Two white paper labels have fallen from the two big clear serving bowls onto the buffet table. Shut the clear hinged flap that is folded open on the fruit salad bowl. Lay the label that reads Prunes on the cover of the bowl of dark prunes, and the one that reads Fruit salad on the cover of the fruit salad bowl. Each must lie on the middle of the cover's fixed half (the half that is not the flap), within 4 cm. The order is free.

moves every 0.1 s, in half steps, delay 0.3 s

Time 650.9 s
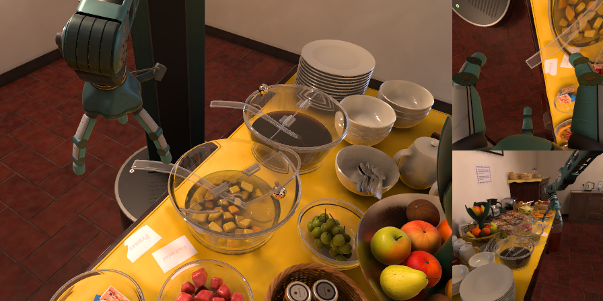C543 R458614372500600500521500402148t500416653i573542653m427542653e465532416

hold
R499492487498484494500t500506500i495497500m505497500
R499478468495462487500t500512500i490494500m510494500
R499468458494446485500i490494500m510494500
R499466460493440488500t500509500i491495500m509495500
R502468465494440490500t500506500i491495500m509495500
R506468470495438493500t500505500i491495500m509495500
R507468474495438498500t500505500i491495500m509495500
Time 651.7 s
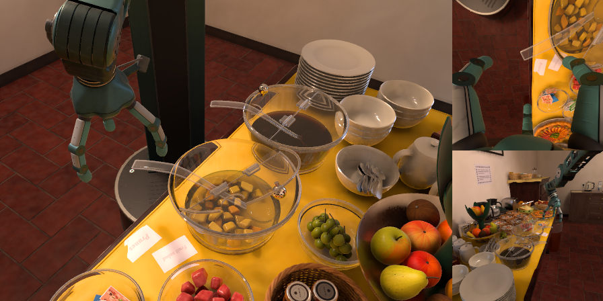C543 R458608364510599498554493416126t500428653i562536653m438536653e465527413

R508472477496438500500t500507500i491495500m509495500
R507474480496438500500t500508500i490495500m509495500
R507474480496438500500t500508500i490494500m510494500
R510474481496440501500t500508500i490494500m510494500
R510472481494440502500t500508500i490494500m510494500
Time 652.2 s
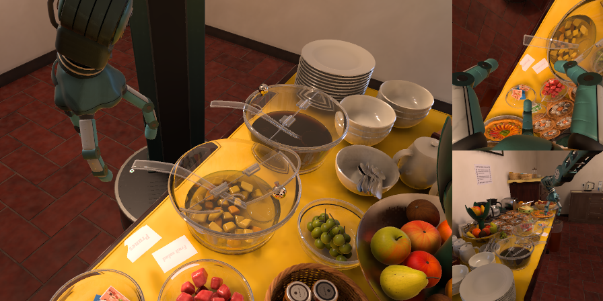C543 R459600357514599501591488459099t500438653i549528653m451528653e468530414

R511470483495438504500t500508500i490494500m510494500
R509470486493438505500t500508500i489494500m511494500
R509470484494440507500t500511500i489494500m511494500
R509472486495440508500t500512500i489493500m511494500
R511472485493440509500t500512500i489493500m511493500
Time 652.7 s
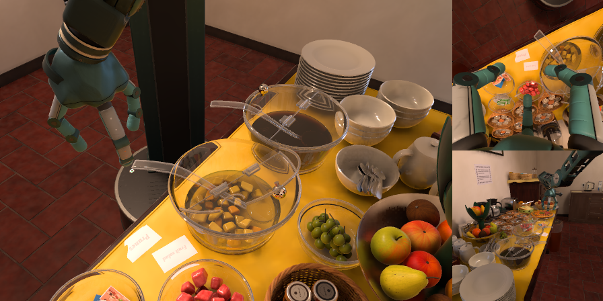C543 R462592352510599504598490516069t500450653i534520653m466520653e471536419

R512470487491440510500t500513499i490494499m511494499
R507478491493456509500t500513499i494497499m506497499
R503490497497480503500t500513500i496498500m504498500
Ri499500500m501500500
Rt500505498i489494496m511494496
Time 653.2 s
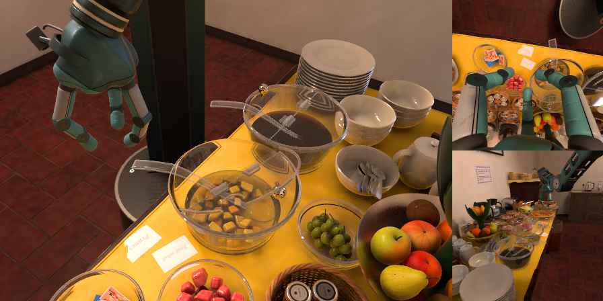C543 R464584348500600500578500563033t500469652i519511652m481511652e473541424

R500500500500500500500t500502500i499499500m501499500
R500502500t500504499i496498498m504498498
R500512500t500511497i491495495m509495495e500512500
R500526500t500500501i502501501m498501501e500526500
R500538500t500499501i505503502m495503502e500538500
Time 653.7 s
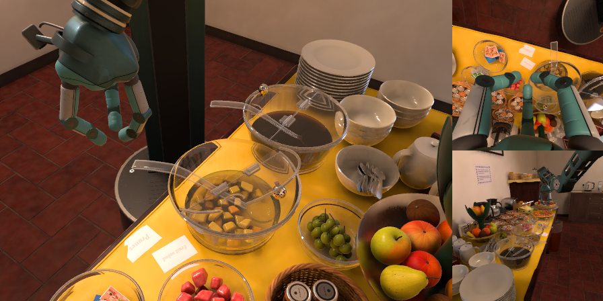C543 R464584348500600500576500565020t500479652i514508651m486508651e473542424

R499548498e500542500
R500550500e500544500
R500548500t500499500e501544502
R500542500e500542500
R500540500e500542500
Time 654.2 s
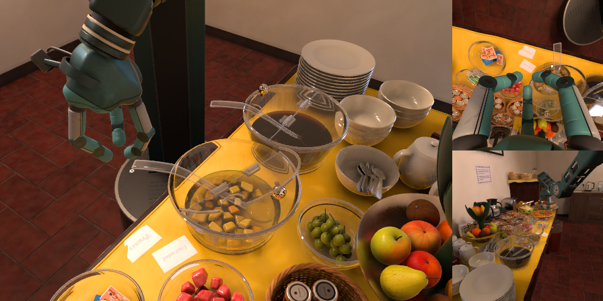C543 R464595348500600500576500565022t500481652i517510652m483510652e473551424

R500540500e500542500
R500542500e500542500
R500542500e500542500
R500540500e500542500
R500540500e500542500
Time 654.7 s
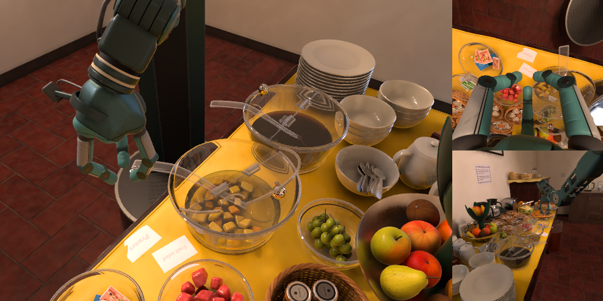C543 R464607348500600500576500565023t500480652i517510652m483510652e473563424

R500542500e500542500
R500542500e500542500
R500540500e500542500
R500534500e500540500
R500524500e501534497
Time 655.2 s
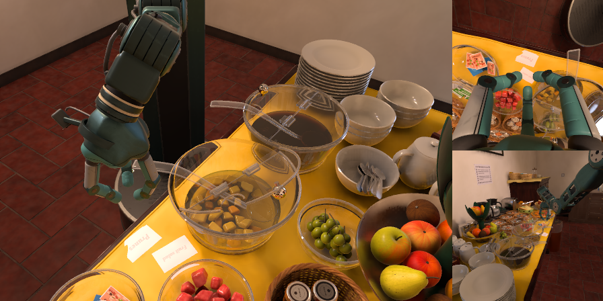C543 R464618348500600500576500565023t500480652i517510652m483510652e473574424

hold
hold
hold
hold
hold
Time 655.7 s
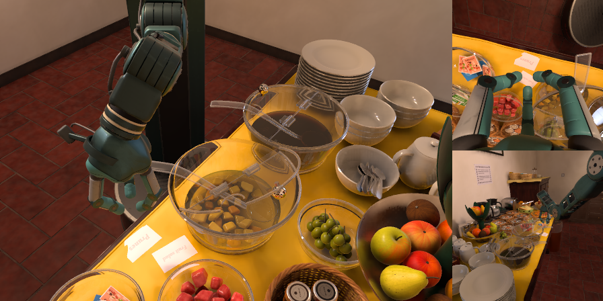C543 R464623348500600500576500565023t500480652i517510652m483510652e473581424

R502530499
R502560499
R503580501
R504582499
R504572499
R502556499
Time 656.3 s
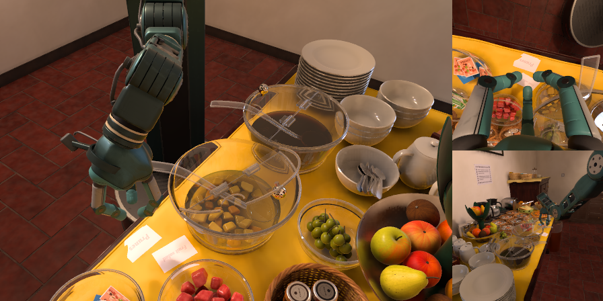C543 R464631348500600500576500565023t500480652i517510652m483510652e473582425

R500542500
R500532500
R500524500
R500518500
R500510500
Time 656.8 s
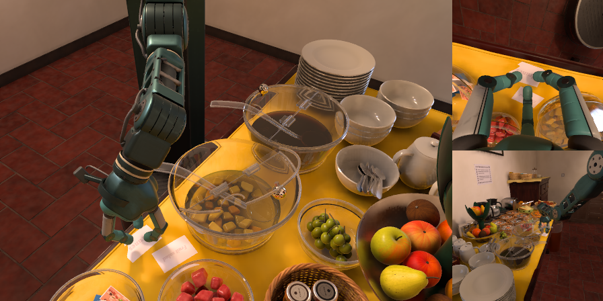C543 R465648348500600500576500565023t500480652i517510652m483510652e473581424

hold
Rt500503499i495497498m504497498
Rt500507497i491495496m509495496
hold
hold
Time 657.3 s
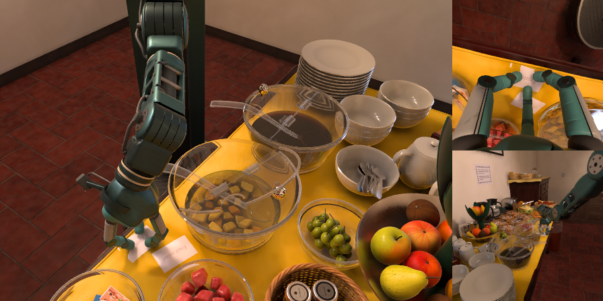C543 R465650348500600500576500565023t500480652i517510652m483510652e473581424

Rt500494503i507504504m494504504
Ri508505504
hold
Rt500495502i505503502m495503502
R500504500t500496502
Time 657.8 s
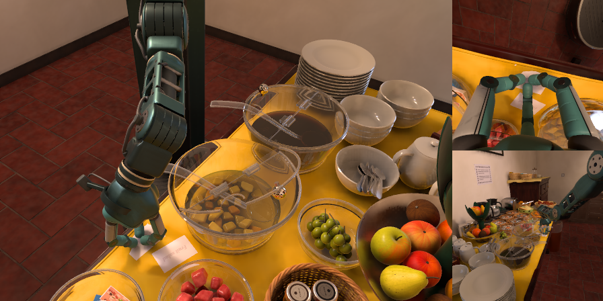C543 R465651348500600500576500565011t500485650i512507650m488507650e473581424

Rt500496502m495503502
Rt500501501i499499501m501499501
Rt500504501i497498501m503498501
R500504500
Rt500505500i496497500m505497500
Rt500506499i495497499m505497499
R500504500t500506499i495497499m506497499
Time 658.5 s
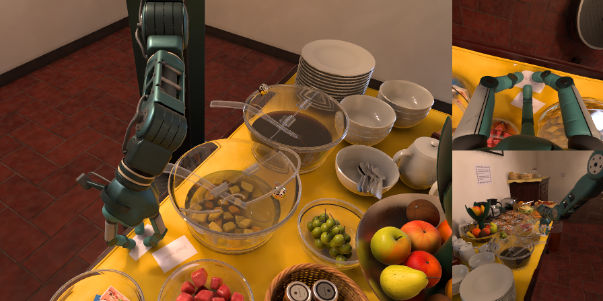C543 R465650348500600500576500565017t500483653i515509653m486508653e473581424

Rt500506500i495497500m505497500
Rt500506500i495497500m505497500
Rt500501499i496498500m506497499
Ri495497500m502499499
R499504503i494497499
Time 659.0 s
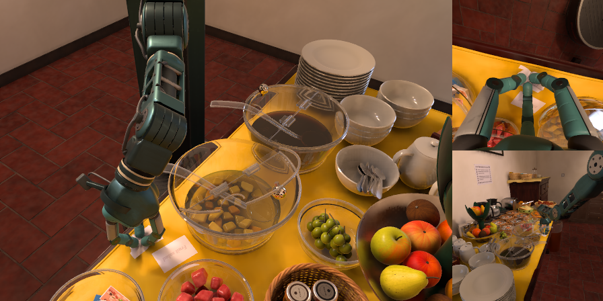C543 R465650348500600500576500565005t500489654i509505653m490506653e473581424

R499504503
Rt500501500i494497498m504498498
Rt500511494i484491489m517490489
Rt500520488i474485478m528484479
Rt500525483i468481470m533481471
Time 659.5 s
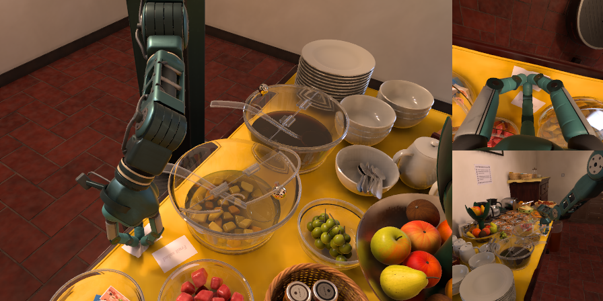C543 R465650348500600500576500565002t500489652i506503654m490505654e473581424

Rt500522485
hold
hold
R500492500
R500480500
R500462500
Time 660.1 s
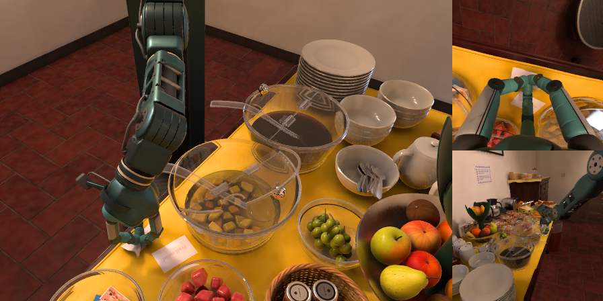C543 R465650348500600500576500565000t500494650i505503653m494503652e473581424

R498448501
R497438499
R497438499
R499460498
hold
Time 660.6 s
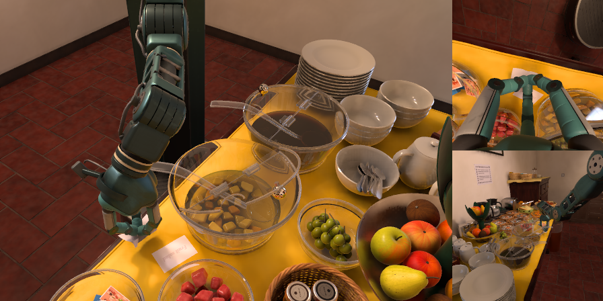C543 R465639348500600500576500565000t500494650i505503653m494503652e473582425

hold
hold
R497462499500498500500
R499426498500496500500
R517410511500490500500
R539414528502484499500
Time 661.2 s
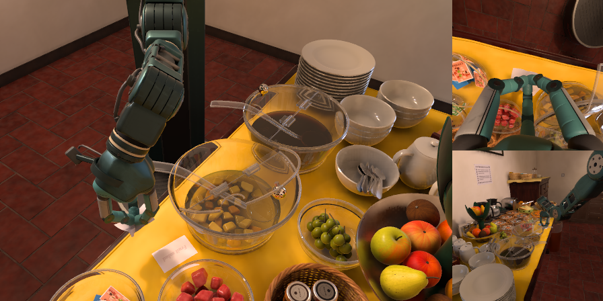C543 R464634348500600500576500565000t500494650i505503653m494503652e473582425

R561428541502482499500
R574444549500482500500
R582462556500482500500
R585474559502482499500
R588482561502480499500
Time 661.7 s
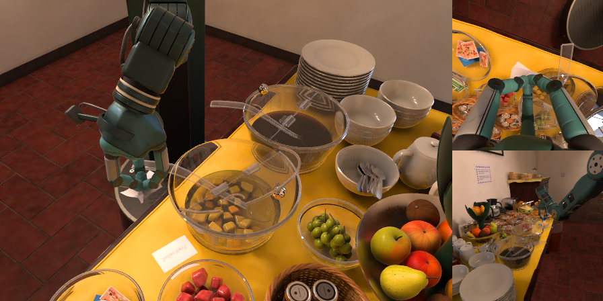C543 R474612354500600500568500574000t500494650i505503653m494503652e478583427

R589488560502480499500
R589494560502482499500
R589498560503482501500
R589502560502482499500
R588506561502482499500
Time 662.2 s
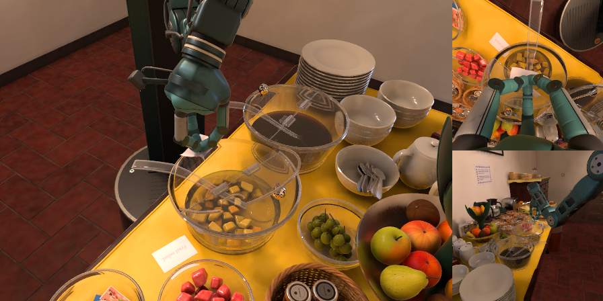C543 R497606370500600499554500584000t500494650i505503653m494503652e489588436

R588510561502482499500
R587512559500480500500
R587516559500480500500
R587518559502482499500
R587522559501482497500
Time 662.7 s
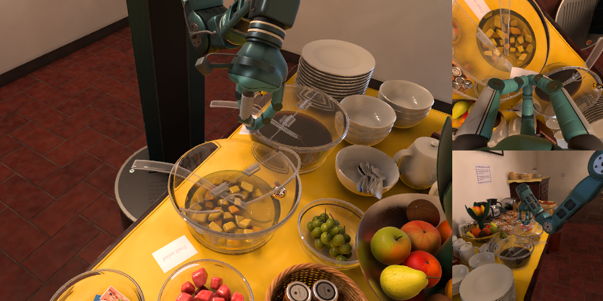C543 R521607386500600500538500592000t500494650i505503653m494503652e499591445

R586526557499482498500
R579532555500484500500
R571532550502488499500
R555532537501492497500
R537530524
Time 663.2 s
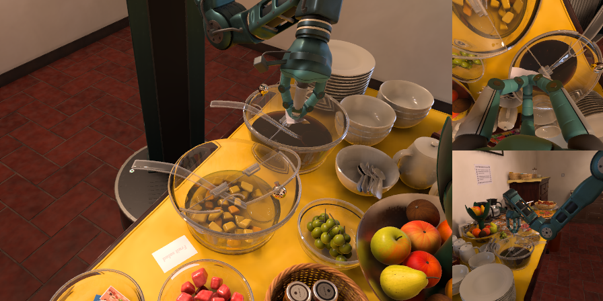C543 R545613402500600500522500598000t500494650i505503653m494503652e507592455

R521526516500500500500
R512522508
hold
R501504502
hold
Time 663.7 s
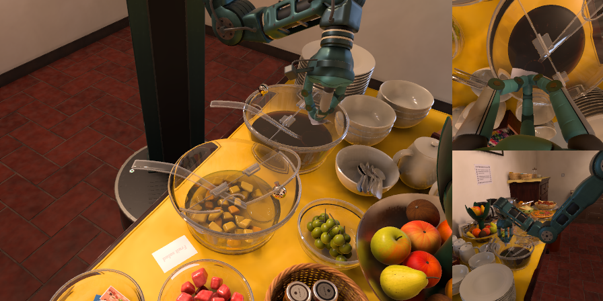C543 R556621410500600500517500599000t500494650i505503653m494503652e509592459

hold
Ri469482471m530483473
Rt500514491i477487480m522487482
Rt500500499i495497493m505497494
Rt500490502i508505499m493504500
Rt500489503i509505500m491505501
Ri508505501
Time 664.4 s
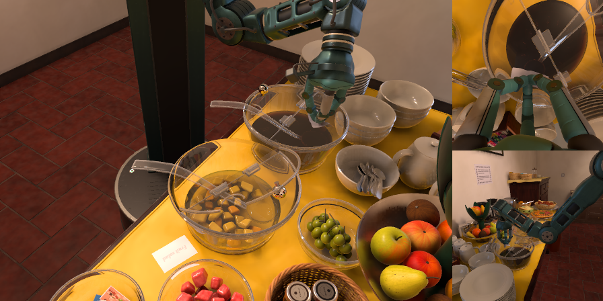C543 R557622410500600500517500599000t500493650i506503652m494504652e509592460

Rt500496501
hold
R500498500t500498500i503501500m498501500
R499488498t500497500i503502500m497502500
R499474496
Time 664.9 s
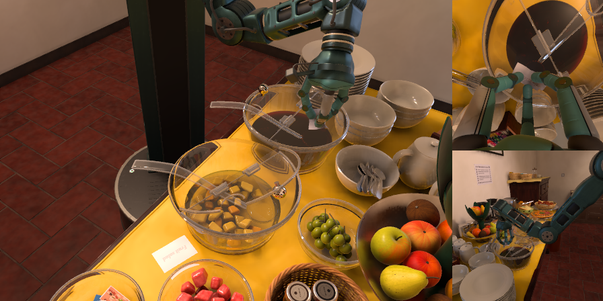C543 R556622410500600500517500599017t500483652i515508652m485508653e509592460

R491452482t500493500i506504500m493504500
R481432467501502502500t500488500i510506500m490506500
R469426448503506503500t500484500i514508500m486508500
R461432432505506502500t500482500i516509500m484509500
R455440421504506505500t500482500i517510500m483510500
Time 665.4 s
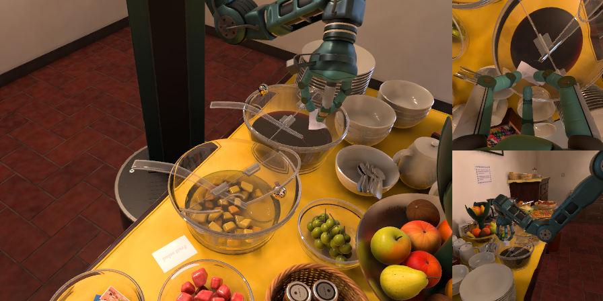C543 R554613406499600500518500598032t500475652i521512652m479512652e512589456

R451446418504506505500t500482500i517510500m483510500
R451452416504508505500t500483500i516509500m484509500
R449460412503508503500
R448468411503506503500
R448476409503506503500
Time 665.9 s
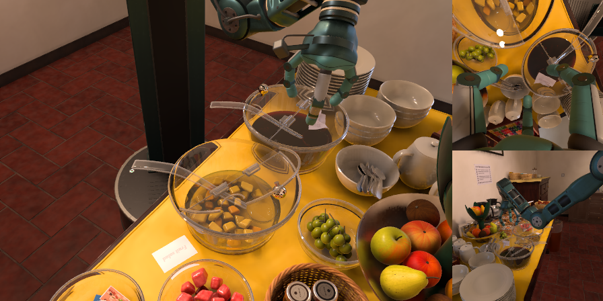C543 R542597386496600505524496597087t500448653i545526653m455526653e513578439

R447488407501506504500
R447502407502506506500
R452526414502508506500
R457546422501508504500
R468558446
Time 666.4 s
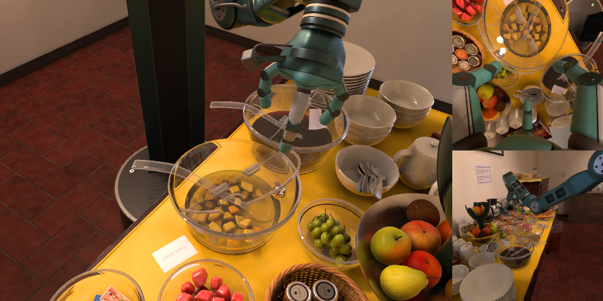C543 R528592361493599509530493595100t500442653i550529652m450529653e507564422

R481558469
R495538487
hold
hold
hold
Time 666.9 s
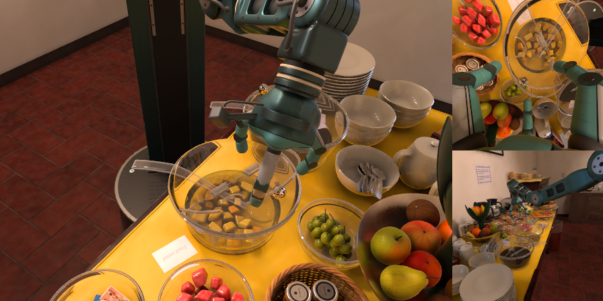C543 R520604348491599511533492594100t500442653i550529652m450529653e502559417

R500532500
R502562499
R501562502
R501542502
R493510509500500500500
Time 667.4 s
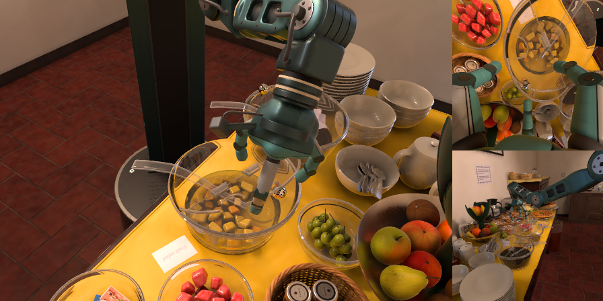C543 R521611348491599511533493594100t500442653i550529652m450529653e502561418

R484480519
R477456528
R474446533t500502500i498499500m502499500
R474446538497500499500t500505500i495497500m505497500
R472454543494500496500t500511499i486492499m513492499
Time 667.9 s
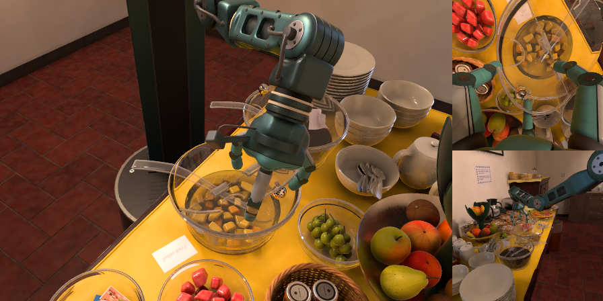C543 R518611352491599510533493594100t500442653i550529652m450529653e500567421

R470466546493500492500t500521498i475485496m525486496
R472476545489500489500t500525496i471484493m528484493
R472484545486500486500t500525495i474485492m526485492
R472490545484500487500t500497502i506504503m494503503
R472494543484500487500t500492503
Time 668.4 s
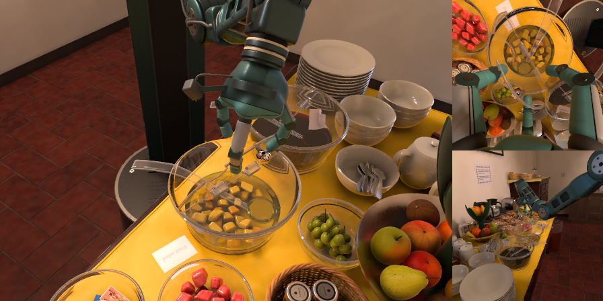C543 R511600363497600503533498594053t500462651i528516649m471517650e495579428

R473502540486500486500t500491504i514508506m485509506
R480518531483500483500m494503502
R485534523478500481500m499500500
R479546529474500478500m502499500
R471552537474500476500
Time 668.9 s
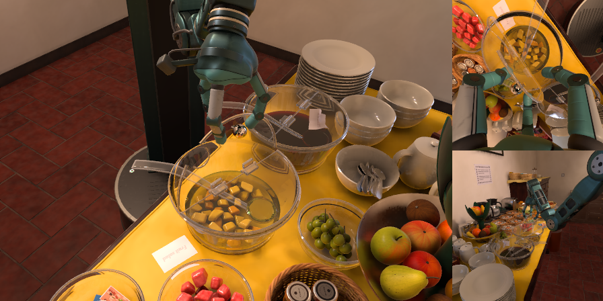C543 R504601374511599487533508594059t500462653i532519652m466520653e486592441

R472548534474500478500m501499500
R478540526477500479500
R484536519483500485500
R489534515
R491528510
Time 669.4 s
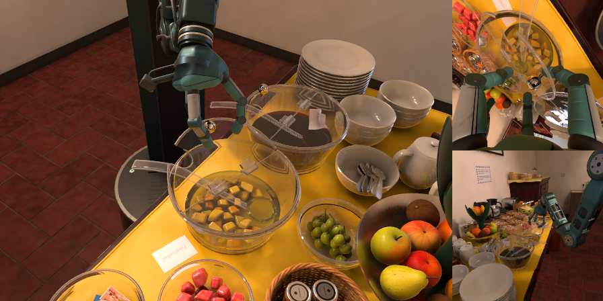C543 R498612381530589465537523590058t500463653i533519653m468519653e473605468

R492524507
R493518509
R493512509
R494510507
R495512504
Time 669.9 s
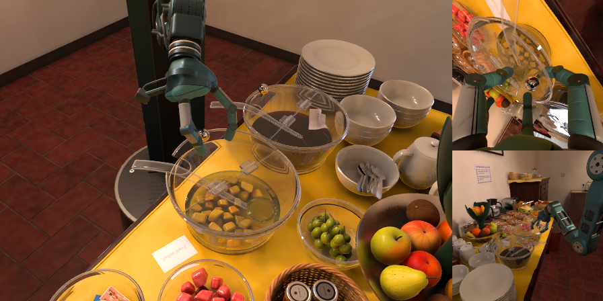C543 R496620384533587462537525589058t500463653i533519653m468519653e470607477

R495514504
R497514503i504502501
R498514501i506504502
R497512503i508505503
R491510510i510506504
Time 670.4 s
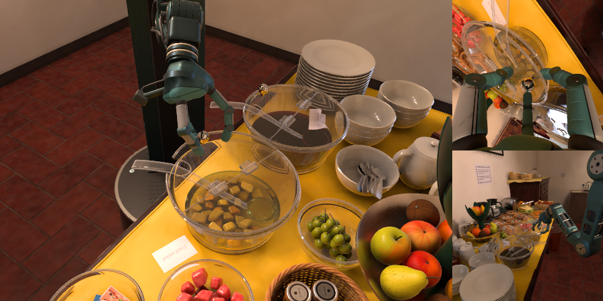C543 R495621386533587462537525589054t500463653i527515650m468519653e469607480

R486508514i512507504
R491502510i507504502
Ri499500500
Ri497498499
hold
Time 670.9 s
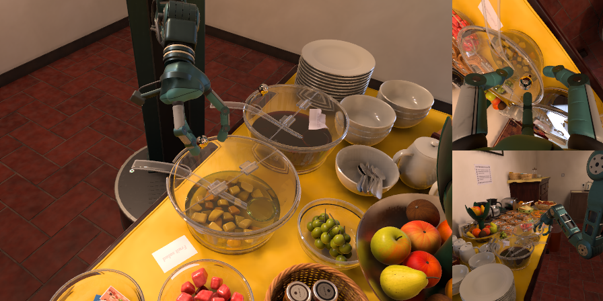C543 R493623388533587462537525589061t500463653i536521654m468519653e469607483

R499496496t500504500i496498499m503498500
R490474478504504499500t500509500i492495500m508495500
R480452459507510497500t500513500i489494500m511494500
R470454432516516496500t500513500i489494500m511493500
R463470414524522495500t500506500i490494500m505497500
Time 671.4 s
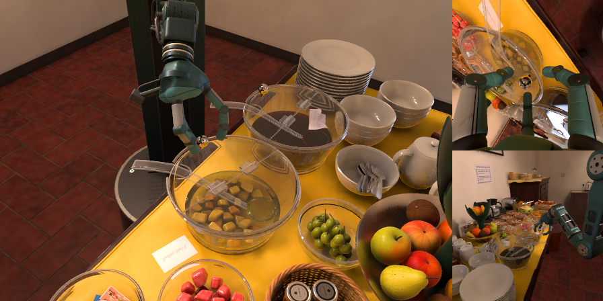C543 R492621387533587463538524589053t500466653i531518653m470517653e469607480

R459484404526524494500t500505499i495497499m506497499
R459496404526524496500i498499499m503498499
R462508406526526496500t500506498i495497497m507496497
R462520407526526494500t500501500i498499500m502499500
R468538412524524495500t500502499i496498498m504498498
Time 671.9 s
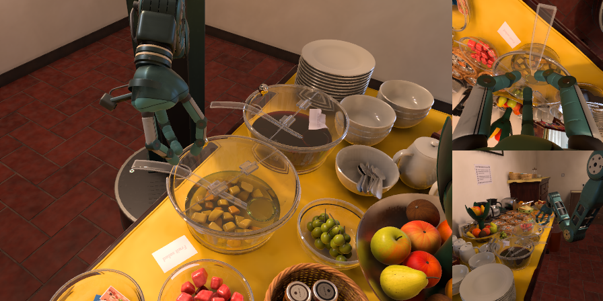C543 R482614365531592475555504583026t500479652i519511652m481511653e470599448

R475550418522524496500t500498501i501501501m499501501
R488562436522524496500i501500501
R499570453520522497500
R508572471518520497500
R515570488516518498500
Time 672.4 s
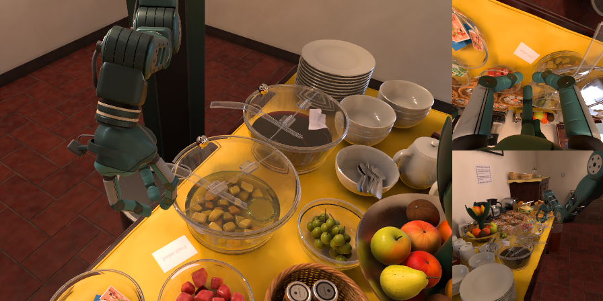C543 R474624343532594491572482567021t500481652i517510652m484509652e468582425

R520568501514516497500
R520560507510512498500
R519548510506508500500
R518538512
R515532511
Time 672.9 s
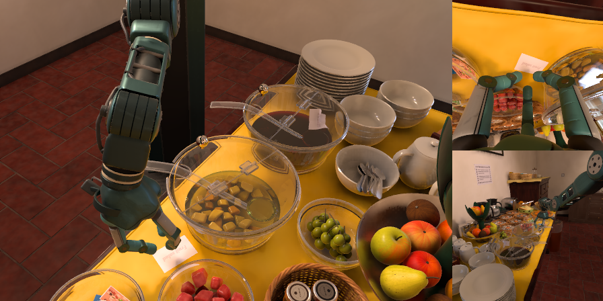C543 R478642340534594500581471551023t500480652i517510652m483510652e470568413

R510522509500500500500
hold
hold
hold
hold
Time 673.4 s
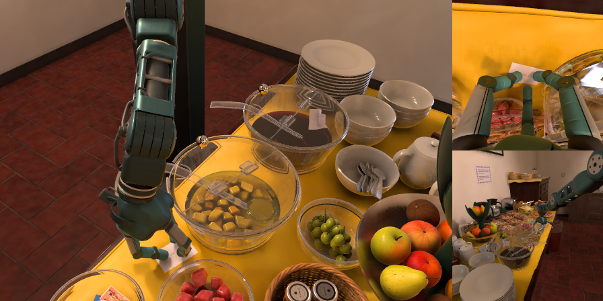C543 R481649342534594500582470550023t500480652i517510652m483510652e472565412

R501502502
R501504502
hold
Rt500499501
hold
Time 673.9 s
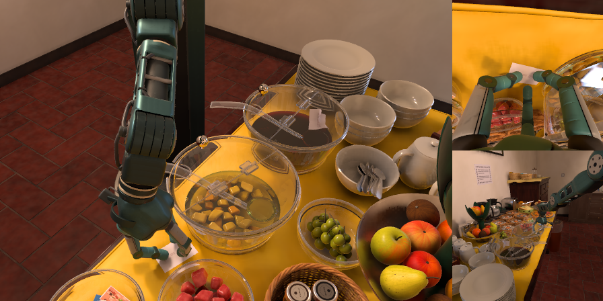C543 R481649342534594500582470550022t500481652i517510652m483510652e472565412

hold
R501502502502500499500t500498501
hold
R497500503501500504500
R486502508501500515500t500497501
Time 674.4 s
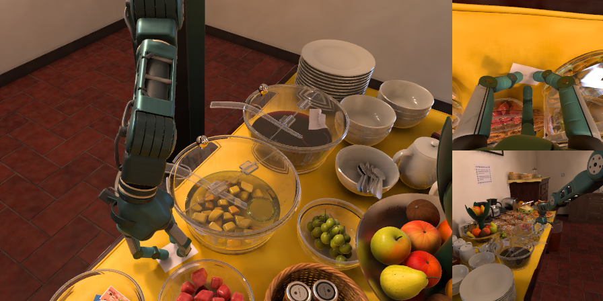C543 R481649342534594500582470550022t500481652i517510652m483510652e472564412

R477504513501500525500
R473504515501500532500
R471504513500500532500
R470504511500500532500
R474504510500500528500
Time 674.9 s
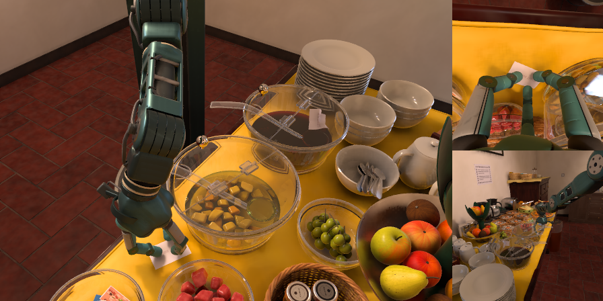C543 R477649344519598501585483549023t500480652i517510652m483510652e475569415

R487502505499500515500
hold
hold
hold
R500502500t500501500
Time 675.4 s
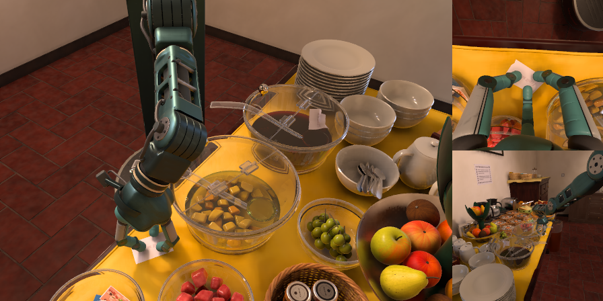C543 R471650346500600501587499549024t500479653i517510652m483510652e478572417

R500504500
hold
R501506502t500502500
Rt500506500i496498500m504498500
hold
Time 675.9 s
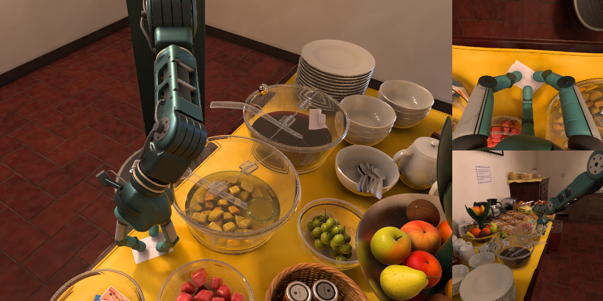C543 R471650346500600501587500550023t500480653i517510652m483510652e478571416

Rt500505500i496498500
Rt500505500i496497500m504498500
Rt500505500i496497500m504498500
Rt500505500i495497500m504498500
Rt500505500i495497500m504498500
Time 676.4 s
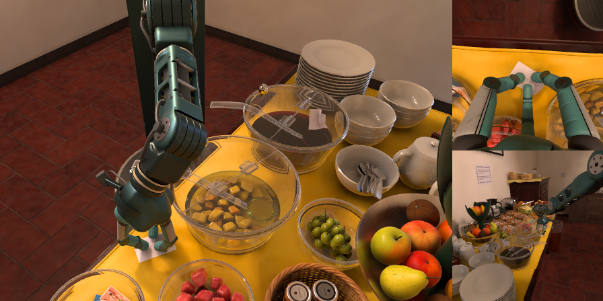C543 R471650346500600500587500550013t500487653i514508653m487507652e478571416

Rt500506499i499499499m504498500
Rt500507499m504498500
R500506500t500503499m504497500
Rt500502499m505497500
Rm504498500
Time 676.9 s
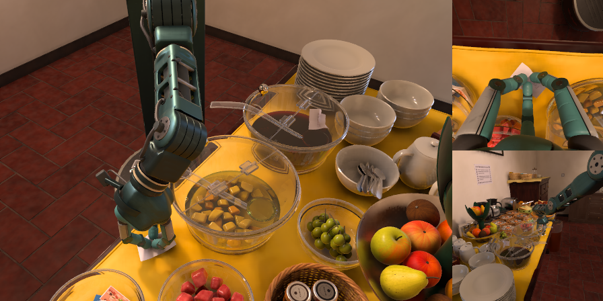C543 R471650346500600501587500550005t500491654i512507653m492505653e478571416

Rt500511495i490494495m510494493
Rt500520489i479488486m521488483
Rt500528481i470483475m530482471
Ri473485477
Ri474485478
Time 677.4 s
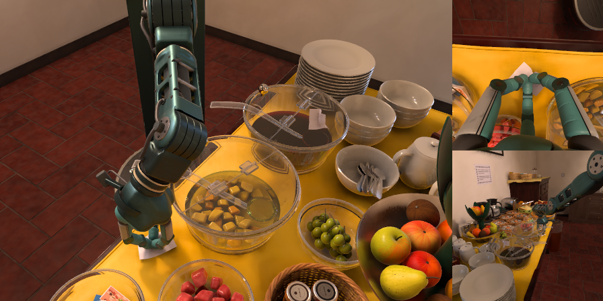C543 R471650346500600500587500550000t500493653i507504650m495503652e478571416

hold
hold
R501494502
R501482502503500501500
R500462500i475486479
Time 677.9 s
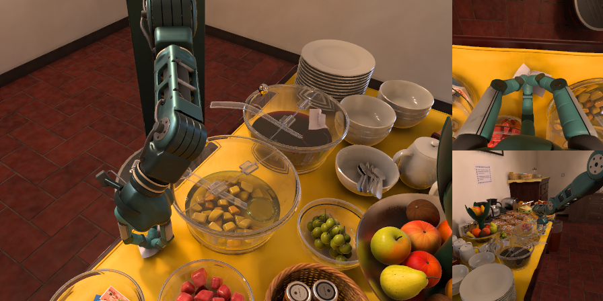C543 R471650346500600500587500550000t500494653i506503649m495503652e478571416

R498448501
R498438501
R497440499
R499462498
hold
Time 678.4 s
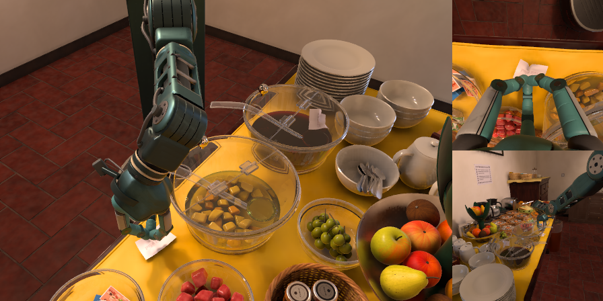C543 R471640346500600501587500550000t500494652i505503649m495503652e477575420

R500498500i476486479m529483473
Rt500521486i482490486m523487481
Rt500514491i489494492m516491488
Rt500507495i497498498m507496494
Rt500502498i503502501m501499498
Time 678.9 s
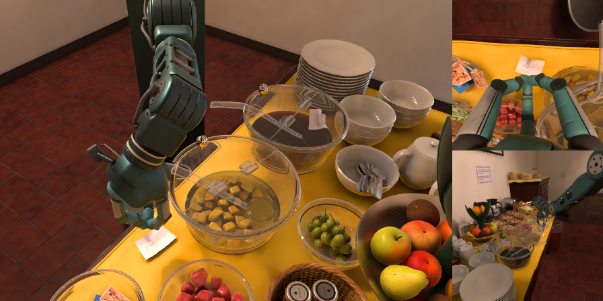C543 R471634346500600501587499550000t500494653i505503649m495503652e477575420

R499500498t500502498i503502501
Rm501499499
hold
Rt500501500i502501502m499500501
Rt500500501
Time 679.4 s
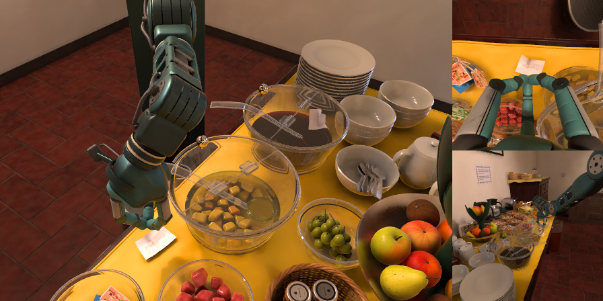C543 R471635346500600502587499550001t500492652i509505650m493504651e477575419

Rt500501500i501500502m500500501
R501512502500502500500t500489500i504503501m491505501
R500534506498506501500t500486499i507504500m488507500
R501548508497508499500m490506500
R502552506497508499500t500494500
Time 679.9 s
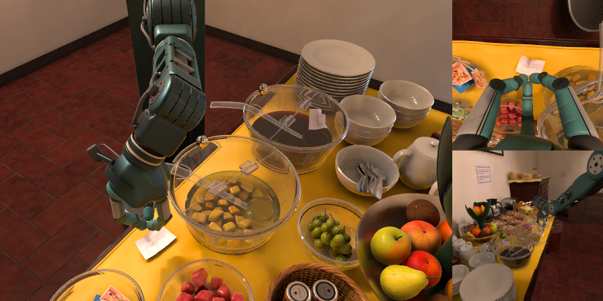C543 R471635346500600501587499549005t500490653i511506652m491505653e477575419

R501546502498506501500t500499500
R501536502500504500500
R500526500500504500500t500501500m501500500
R500520500t500501500
R500512500
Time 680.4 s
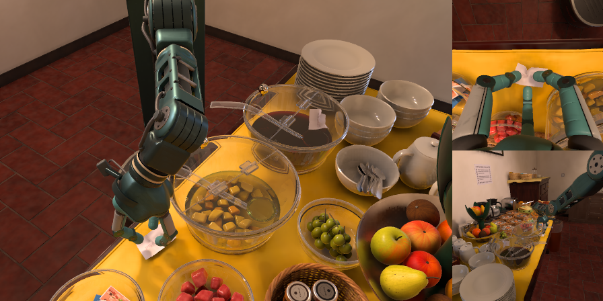C543 R471648347500600500590500544026t500478652i518510652m481511653e478574418

Rt500501501i499500501m501499500
Rt500502499i497498499m504498498
Rt500506497i492496496m509495496
Rt500508496i490494495m511494495
Rt500505499i495497498m506497498
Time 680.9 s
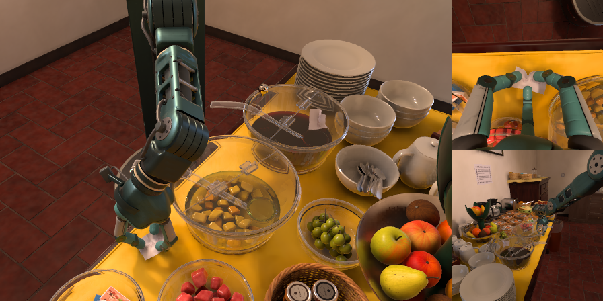C543 R471650347500600500590500543023t500480653i517510652m483510652e478572417

Rt500496502i505503503m494504503
R501500502t500494503
R501502502
hold
R500502500t500500501i500500501m500500501
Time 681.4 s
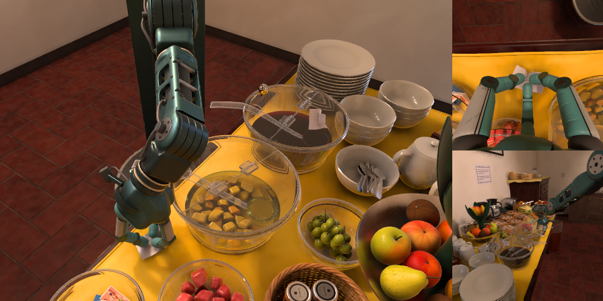C543 R471650348500600500590500543017t500482652i514508651m486508651e478572417

Rt500504501i497498501m503498501
R500504500
Rt500505500i496498500m504498500
Rt500506499i495497499m506497499
R500504500t500506499i494497499m506497499
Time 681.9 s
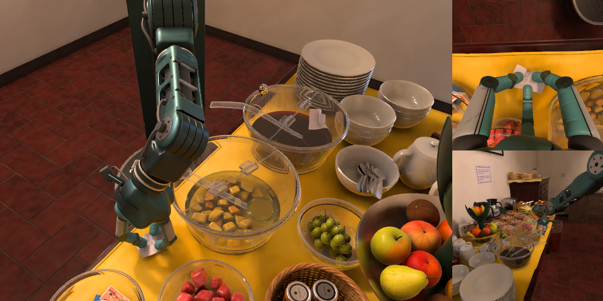C543 R471650348500600500590500543017t500484653i515509653m485509653e478572417

Rt500505500
Rt500505500i496497500m505497500
Rt500505500i496498500m505497500
R499506503t500506499i496498500m506497499
R499506503t500507499i495497500m502499499
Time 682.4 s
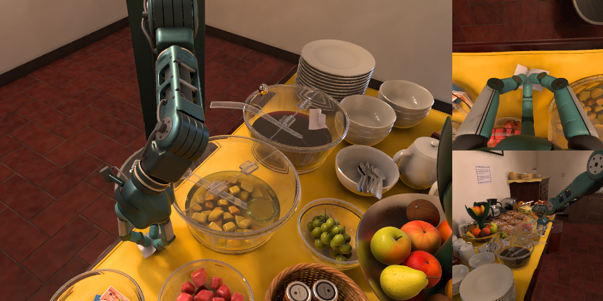C543 R471650347500600500590500543005t500491653i509505652m489506653e478572417

Rt500502499
Ri494496499
R499506503t500506497i494497497m506496497
R498504501500500500500t500516491i482490487m518489488
Rt500525485i472484476m529484478
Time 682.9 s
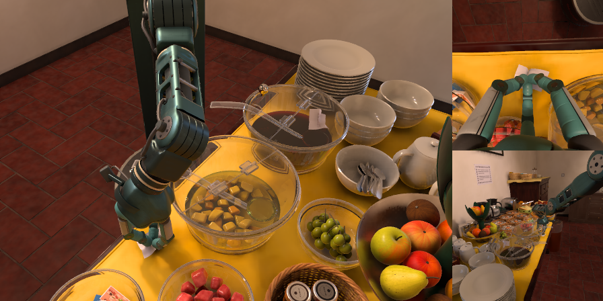C543 R471650347500600500590500543000t500493654i506504654m491505653e478572417

Rt500529480i467481469m532482472
Ri468481470
Rm529483474
hold
hold
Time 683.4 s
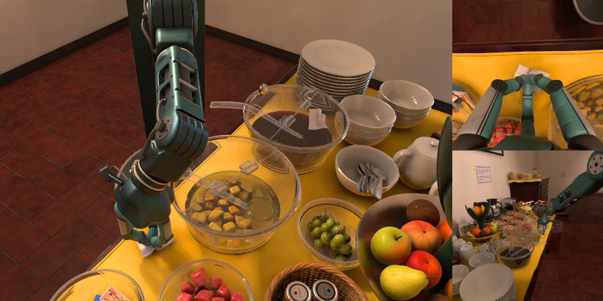C543 R471650347500600500590500543000t500494653i505503653m495503651e478572417

R500494500
R500480500
R500462500t500528481
R498448501
R498438501
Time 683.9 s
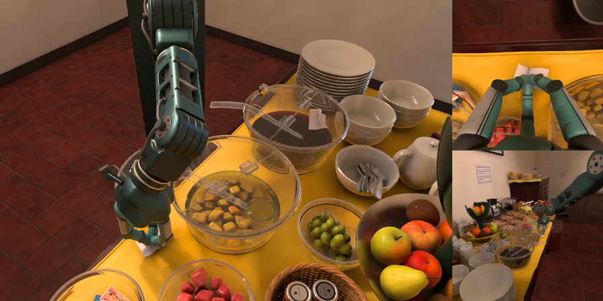C543 R471648347500600500590500543000t500494653i505503653m495503651e478574418

R497438499
R497462499502500499500
R499486498
hold
Rt500525483i471483474m526485477
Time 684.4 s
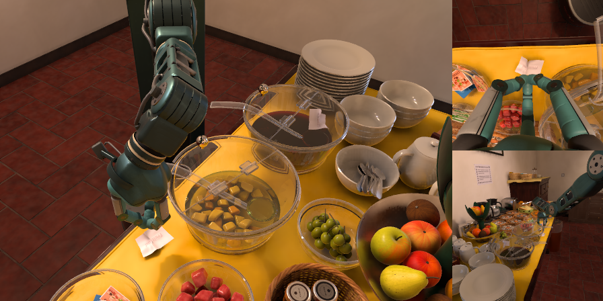C543 R470634347500600500590500543000t500494653i505503653m495503651e477576420

R501504502t500521486i475486479m522487482
R501514504500502500500t500512490i484491486m514492488
R503526507500504500500t500495496i502501495m497501497
R502536510500506500500t500484499i514508500m486508501
R502542510500506500500t500482501i516509501m484509503
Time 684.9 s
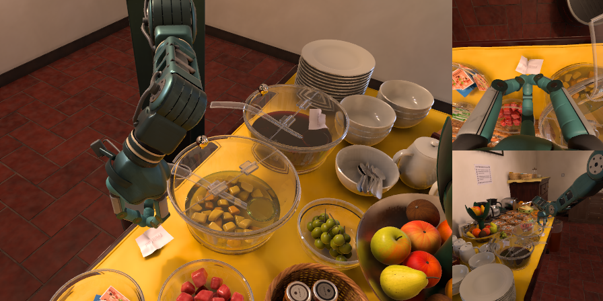C543 R470635348500600500591500542000t500494653i506503653m494503651e477576420

R502542506498504501500t500487502i513507503m487507503
R501538504t500495501
R501532504500502500500m499501500
R501524502i499500500
R500518500t500501500
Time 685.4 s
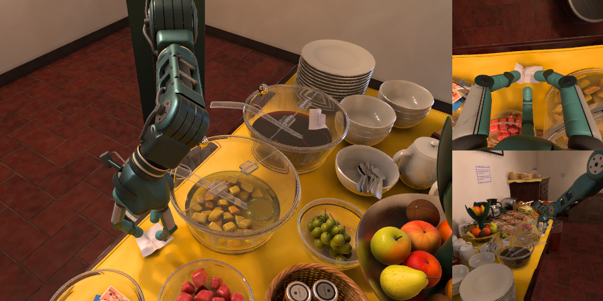C543 R471646350500600500592500539031t500476652i520512653m480512652e478577421

R500516500
hold
Rt500502499i496497498m504498498
Rt500506497i491495496m509495496
Rt500509496i487493494m512493494
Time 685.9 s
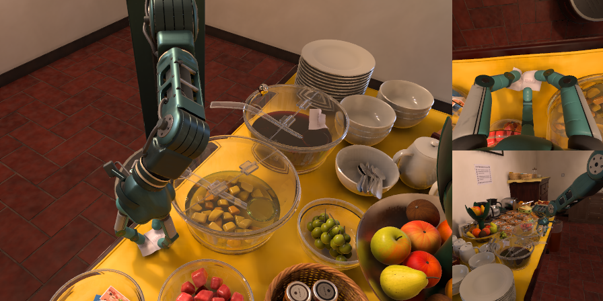C543 R471650350500600500593500538030t500477652i520511652m479512652e478575419

hold
Rt500504499i495497498m505497498
Rt500500501i500500501m500500501
Rt500498502i503502503m497502503
Rt500493503i511506505m490506505
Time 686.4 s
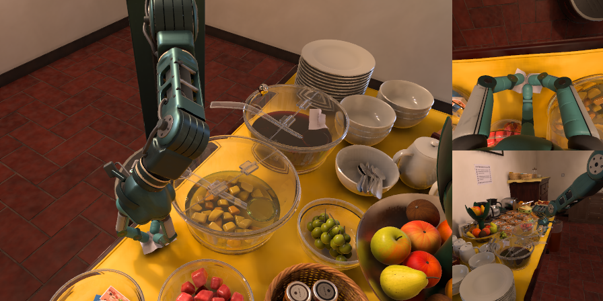C543 R471651350500600500593500538006t500485648i508504647m491505647e478575419

Rt500493503i511506504
Rm493504503
hold
Rt500498501i502501501
R500504500t500498501
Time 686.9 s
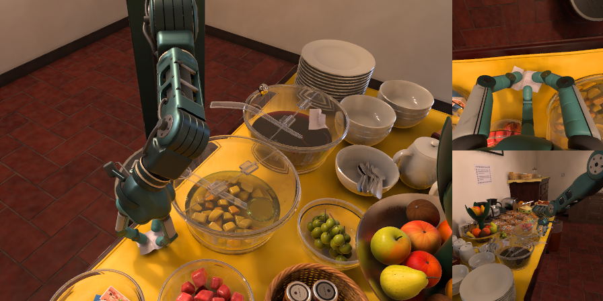C543 R471650350500600500593500538024t500479652i518510652m482510652e478575419

Rt500497501
R500506500i502501501m498501501
hold
Rt500504501i497498501m503498501
hold
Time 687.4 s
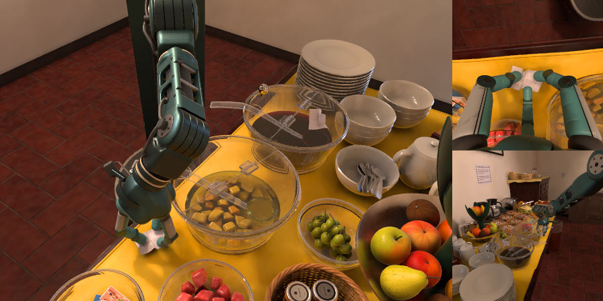C543 R471650350500600500593500538026t500479652i518511652m482511652e478574419

Rt500505500i496498500m504498500
Rt500506500i495497500m505497500
Rt500506500i495497500m505497500
Rt500506500i495497500m505497500
Rt500507499i494497499m506497499
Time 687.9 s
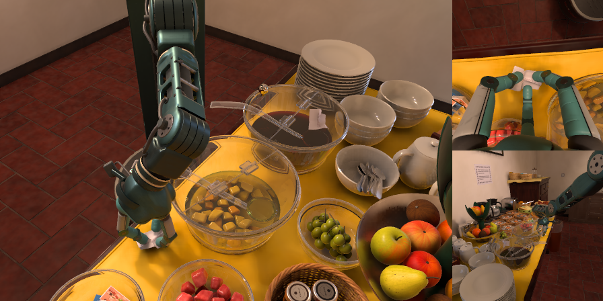C543 R471650349500600500593500538019t500483653i516509653m484509653e478574419

Rt500502499i496498499m506496499
Ri499499499m506496499
Rt500508496i493496496m509495495
Rt500518491i481489488m519489487
Rt500526484i471484477m528484476
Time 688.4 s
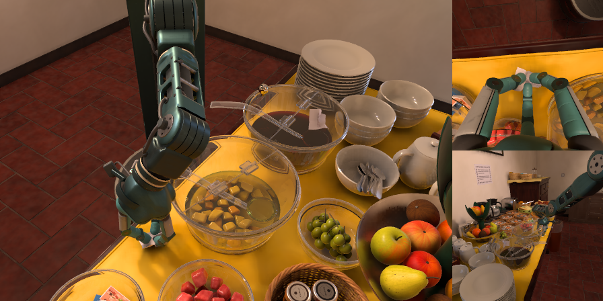C543 R471650349500600499593500538008t500487653i511506653m490506653e478574419

Rt500525483i471484476m529484475
Rt500525484
Rm528484476
hold
hold
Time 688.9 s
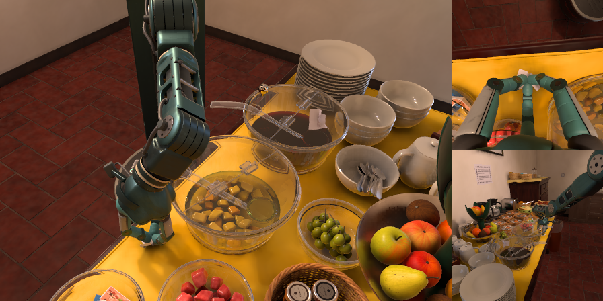C543 R471651349500600500593500538000t500491651i507504650m493504651e478574419

hold
hold
hold
hold
hold
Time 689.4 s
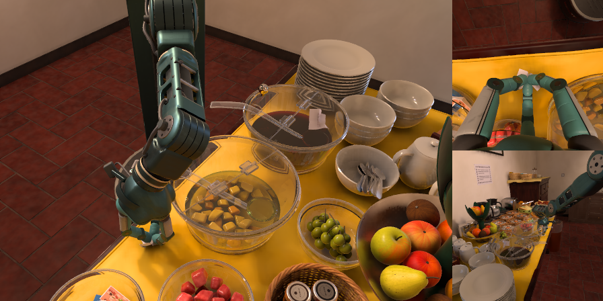C543 R471651349500600500593500538000t500491651i507504650m493504651e478574419

hold
hold
hold
hold
hold
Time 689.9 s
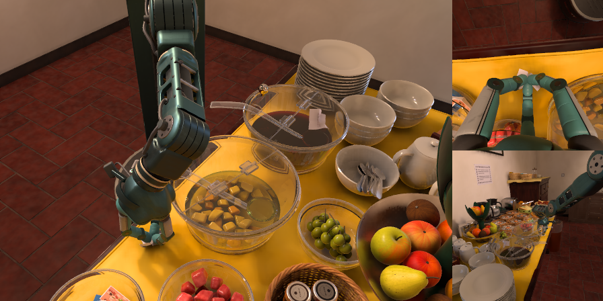C543 R471651349500600500593500538000t500491651i507504650m493504651e478574419

hold
hold
hold
hold
hold
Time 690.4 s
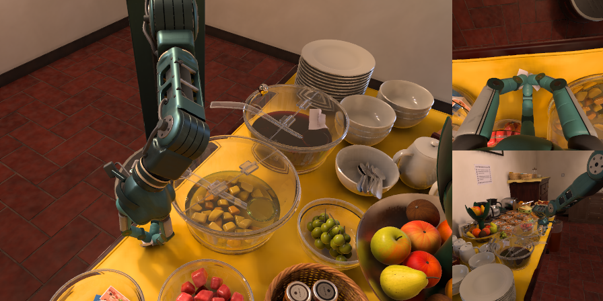C543 R471651349500600500593500538000t500491651i507504650m493504651e478574419

hold
hold
hold
hold
hold
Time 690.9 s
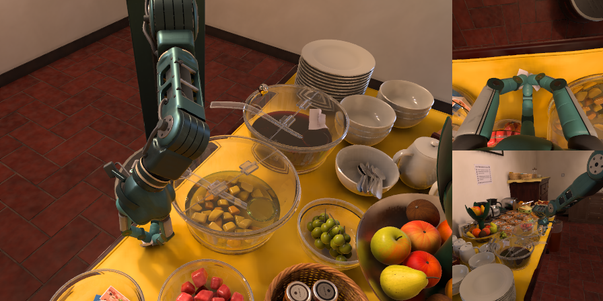C543 R471651349500600500593500538000t500491651i507504650m493504651e478574419

hold
hold
hold
hold
hold
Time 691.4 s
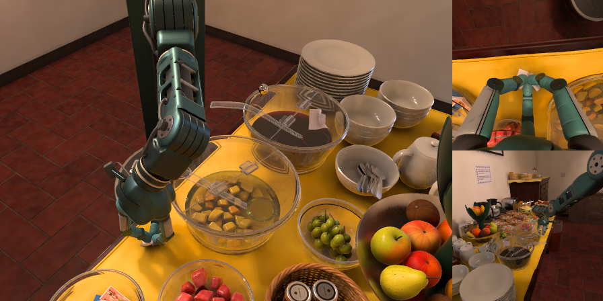C543 R471651349500600500593500538000t500491651i507504650m493504651e478574419

hold
hold
hold
hold
hold
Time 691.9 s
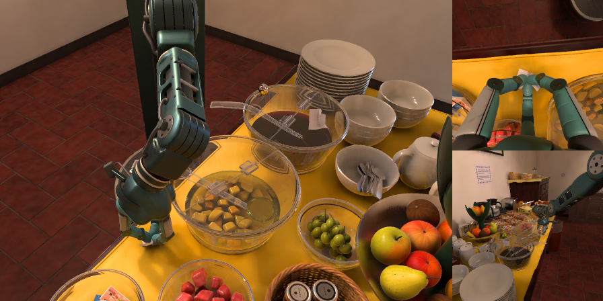C543 R471651349500600500593500538000t500491651i507504650m493504651e478574419

hold
hold
hold
hold
hold
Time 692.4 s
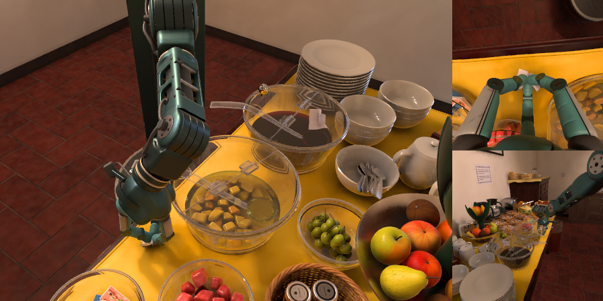C543 R471651349500600500593500538000t500491651i507504650m493504651e478574419

R501500502
R501494502
R500484500
R497472499
R497460499
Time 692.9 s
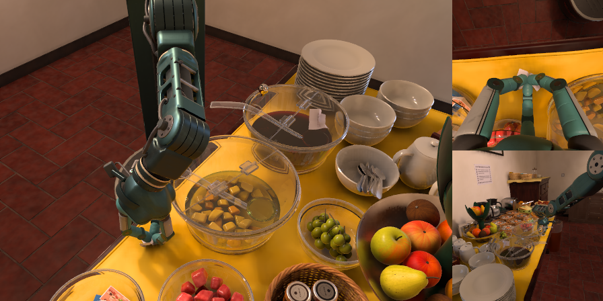C543 R471650350500600500593500538000t500491651i507504650m493504651e478575419

R498454501
R497448499
R497448499
R499466498
R500488500
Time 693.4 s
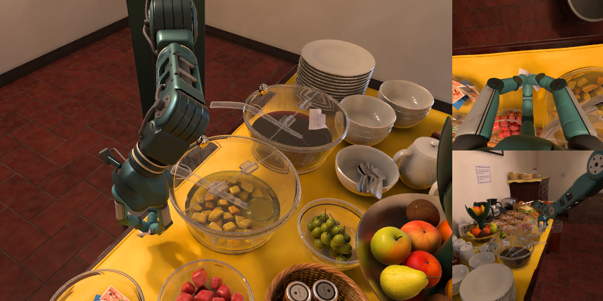C543 R470639350500600500593500538000t500491651i507504650m493504651e477578422

hold
hold
R490468491501500502500
R485434484502500506500
R501412485504502505500
R525412493505500502500
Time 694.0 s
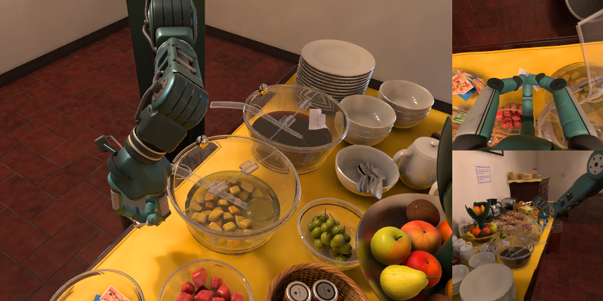C543 R470635349500600500593500538000t500491651i507504650m493504651e477577421

R558428501505498502500
R584452513504496500500
R598472516504494499500
R603488518502490499500
R602506519499488498500
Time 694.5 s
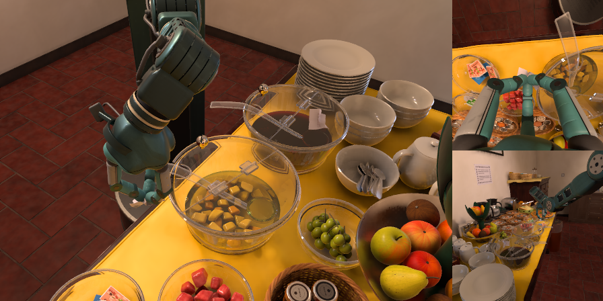C543 R477614347497600504592502538000t500491651i507504650m493504651e484569416

R597522518499488496500
R588534518499486496500
R579538517497486497500
R561536515497490497500
R544528509497492497500
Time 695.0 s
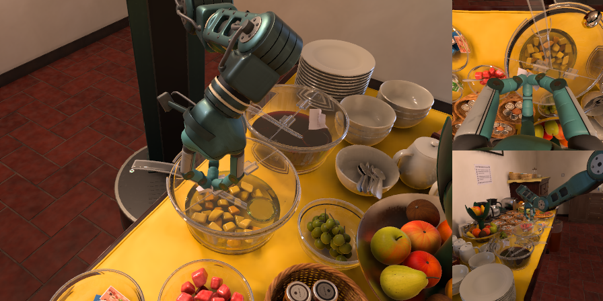C543 R504614352498600504588500547000t500491651i507504650m493504651e497567419

R530520506497494497500
R524514506497496499500
R512508504
hold
hold
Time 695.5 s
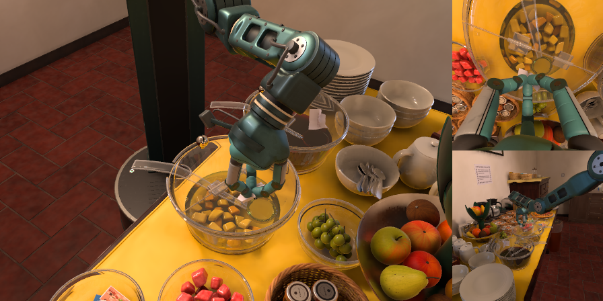C543 R517622355500600501584500554000t500491651i507504650m493504651e502569423

hold
Rt500522486i476486480m525485479
Rt500510493i488493491m513492490
Rt500497499i502501499m498501499
Rt500492501i508505502m492504502
Rt500491502i509505503m491505503
Rt500493502i508505503
Rt500498501i503502501m497502501
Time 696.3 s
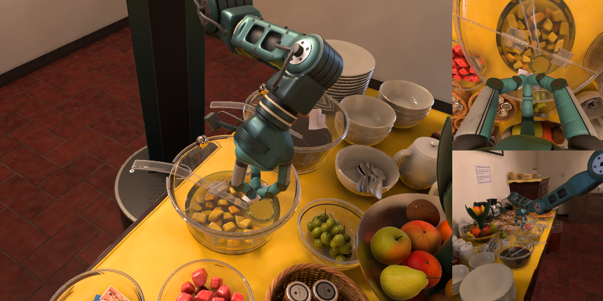C543 R518623355500600500584500555002t500490651i508504650m492505650e502569423

hold
R500494500t500498500i502501500m498501500
R500482500
R499464503t500495500i504502500m496502500
R495448510497500499500t500491500i508504500m492504500
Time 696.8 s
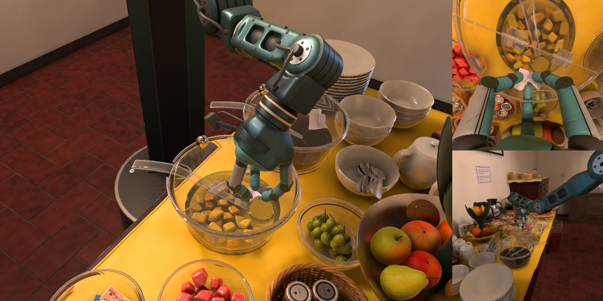C543 R518623355500600500584500555019t500483653i516509653m484509653e502569423

R492438523495500498500t500486500i512507500m488507500
R485434538492500497500t500484500i514508500m486508500
R481438550487500494500
R476448561482500492500
R476458561477500492500
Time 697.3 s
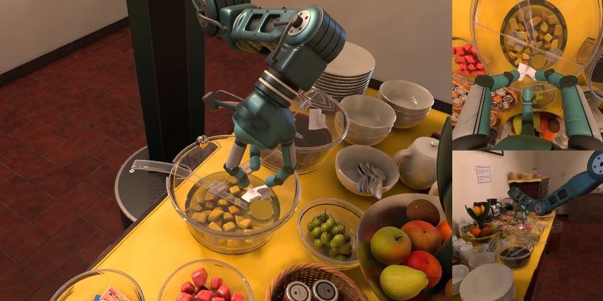C543 R517610359501600497584501555042t500470653i525514653m475514653e501574426

R477470556475500490500
R483482539482500492500
R494492517492500497500
hold
R501502497
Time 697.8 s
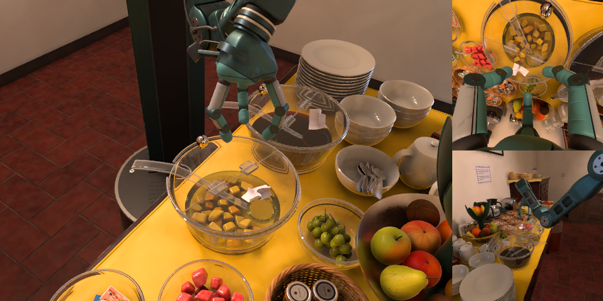C543 R511598373509597477584505554060t500462653i533519653m467519653e496588439

hold
hold
hold
hold
hold
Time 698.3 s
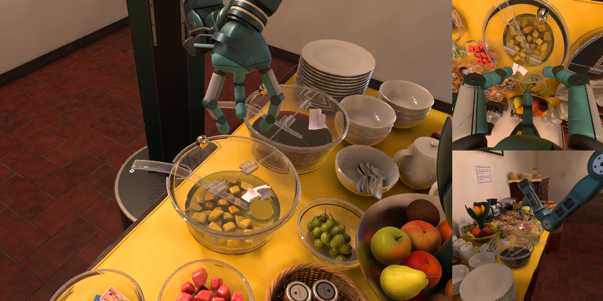C543 R511598374510597476584505554060t500461653i533519653m467519653e496588439

hold
hold
hold
hold
hold
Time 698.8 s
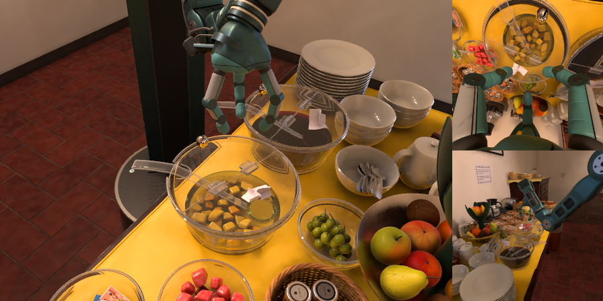C543 R511598374510597476584505554060t500461653i533519653m467519653e496588439

hold
hold
hold
hold
hold
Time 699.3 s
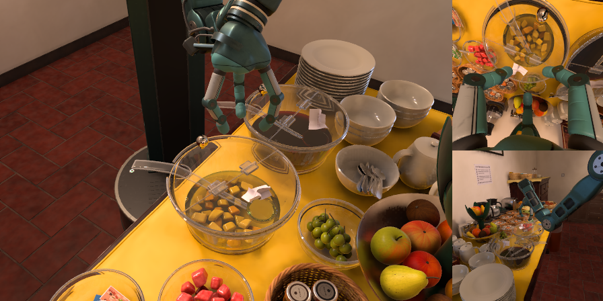C543 R511598374510597476584505554060t500461653i533519653m467519653e496588439

done
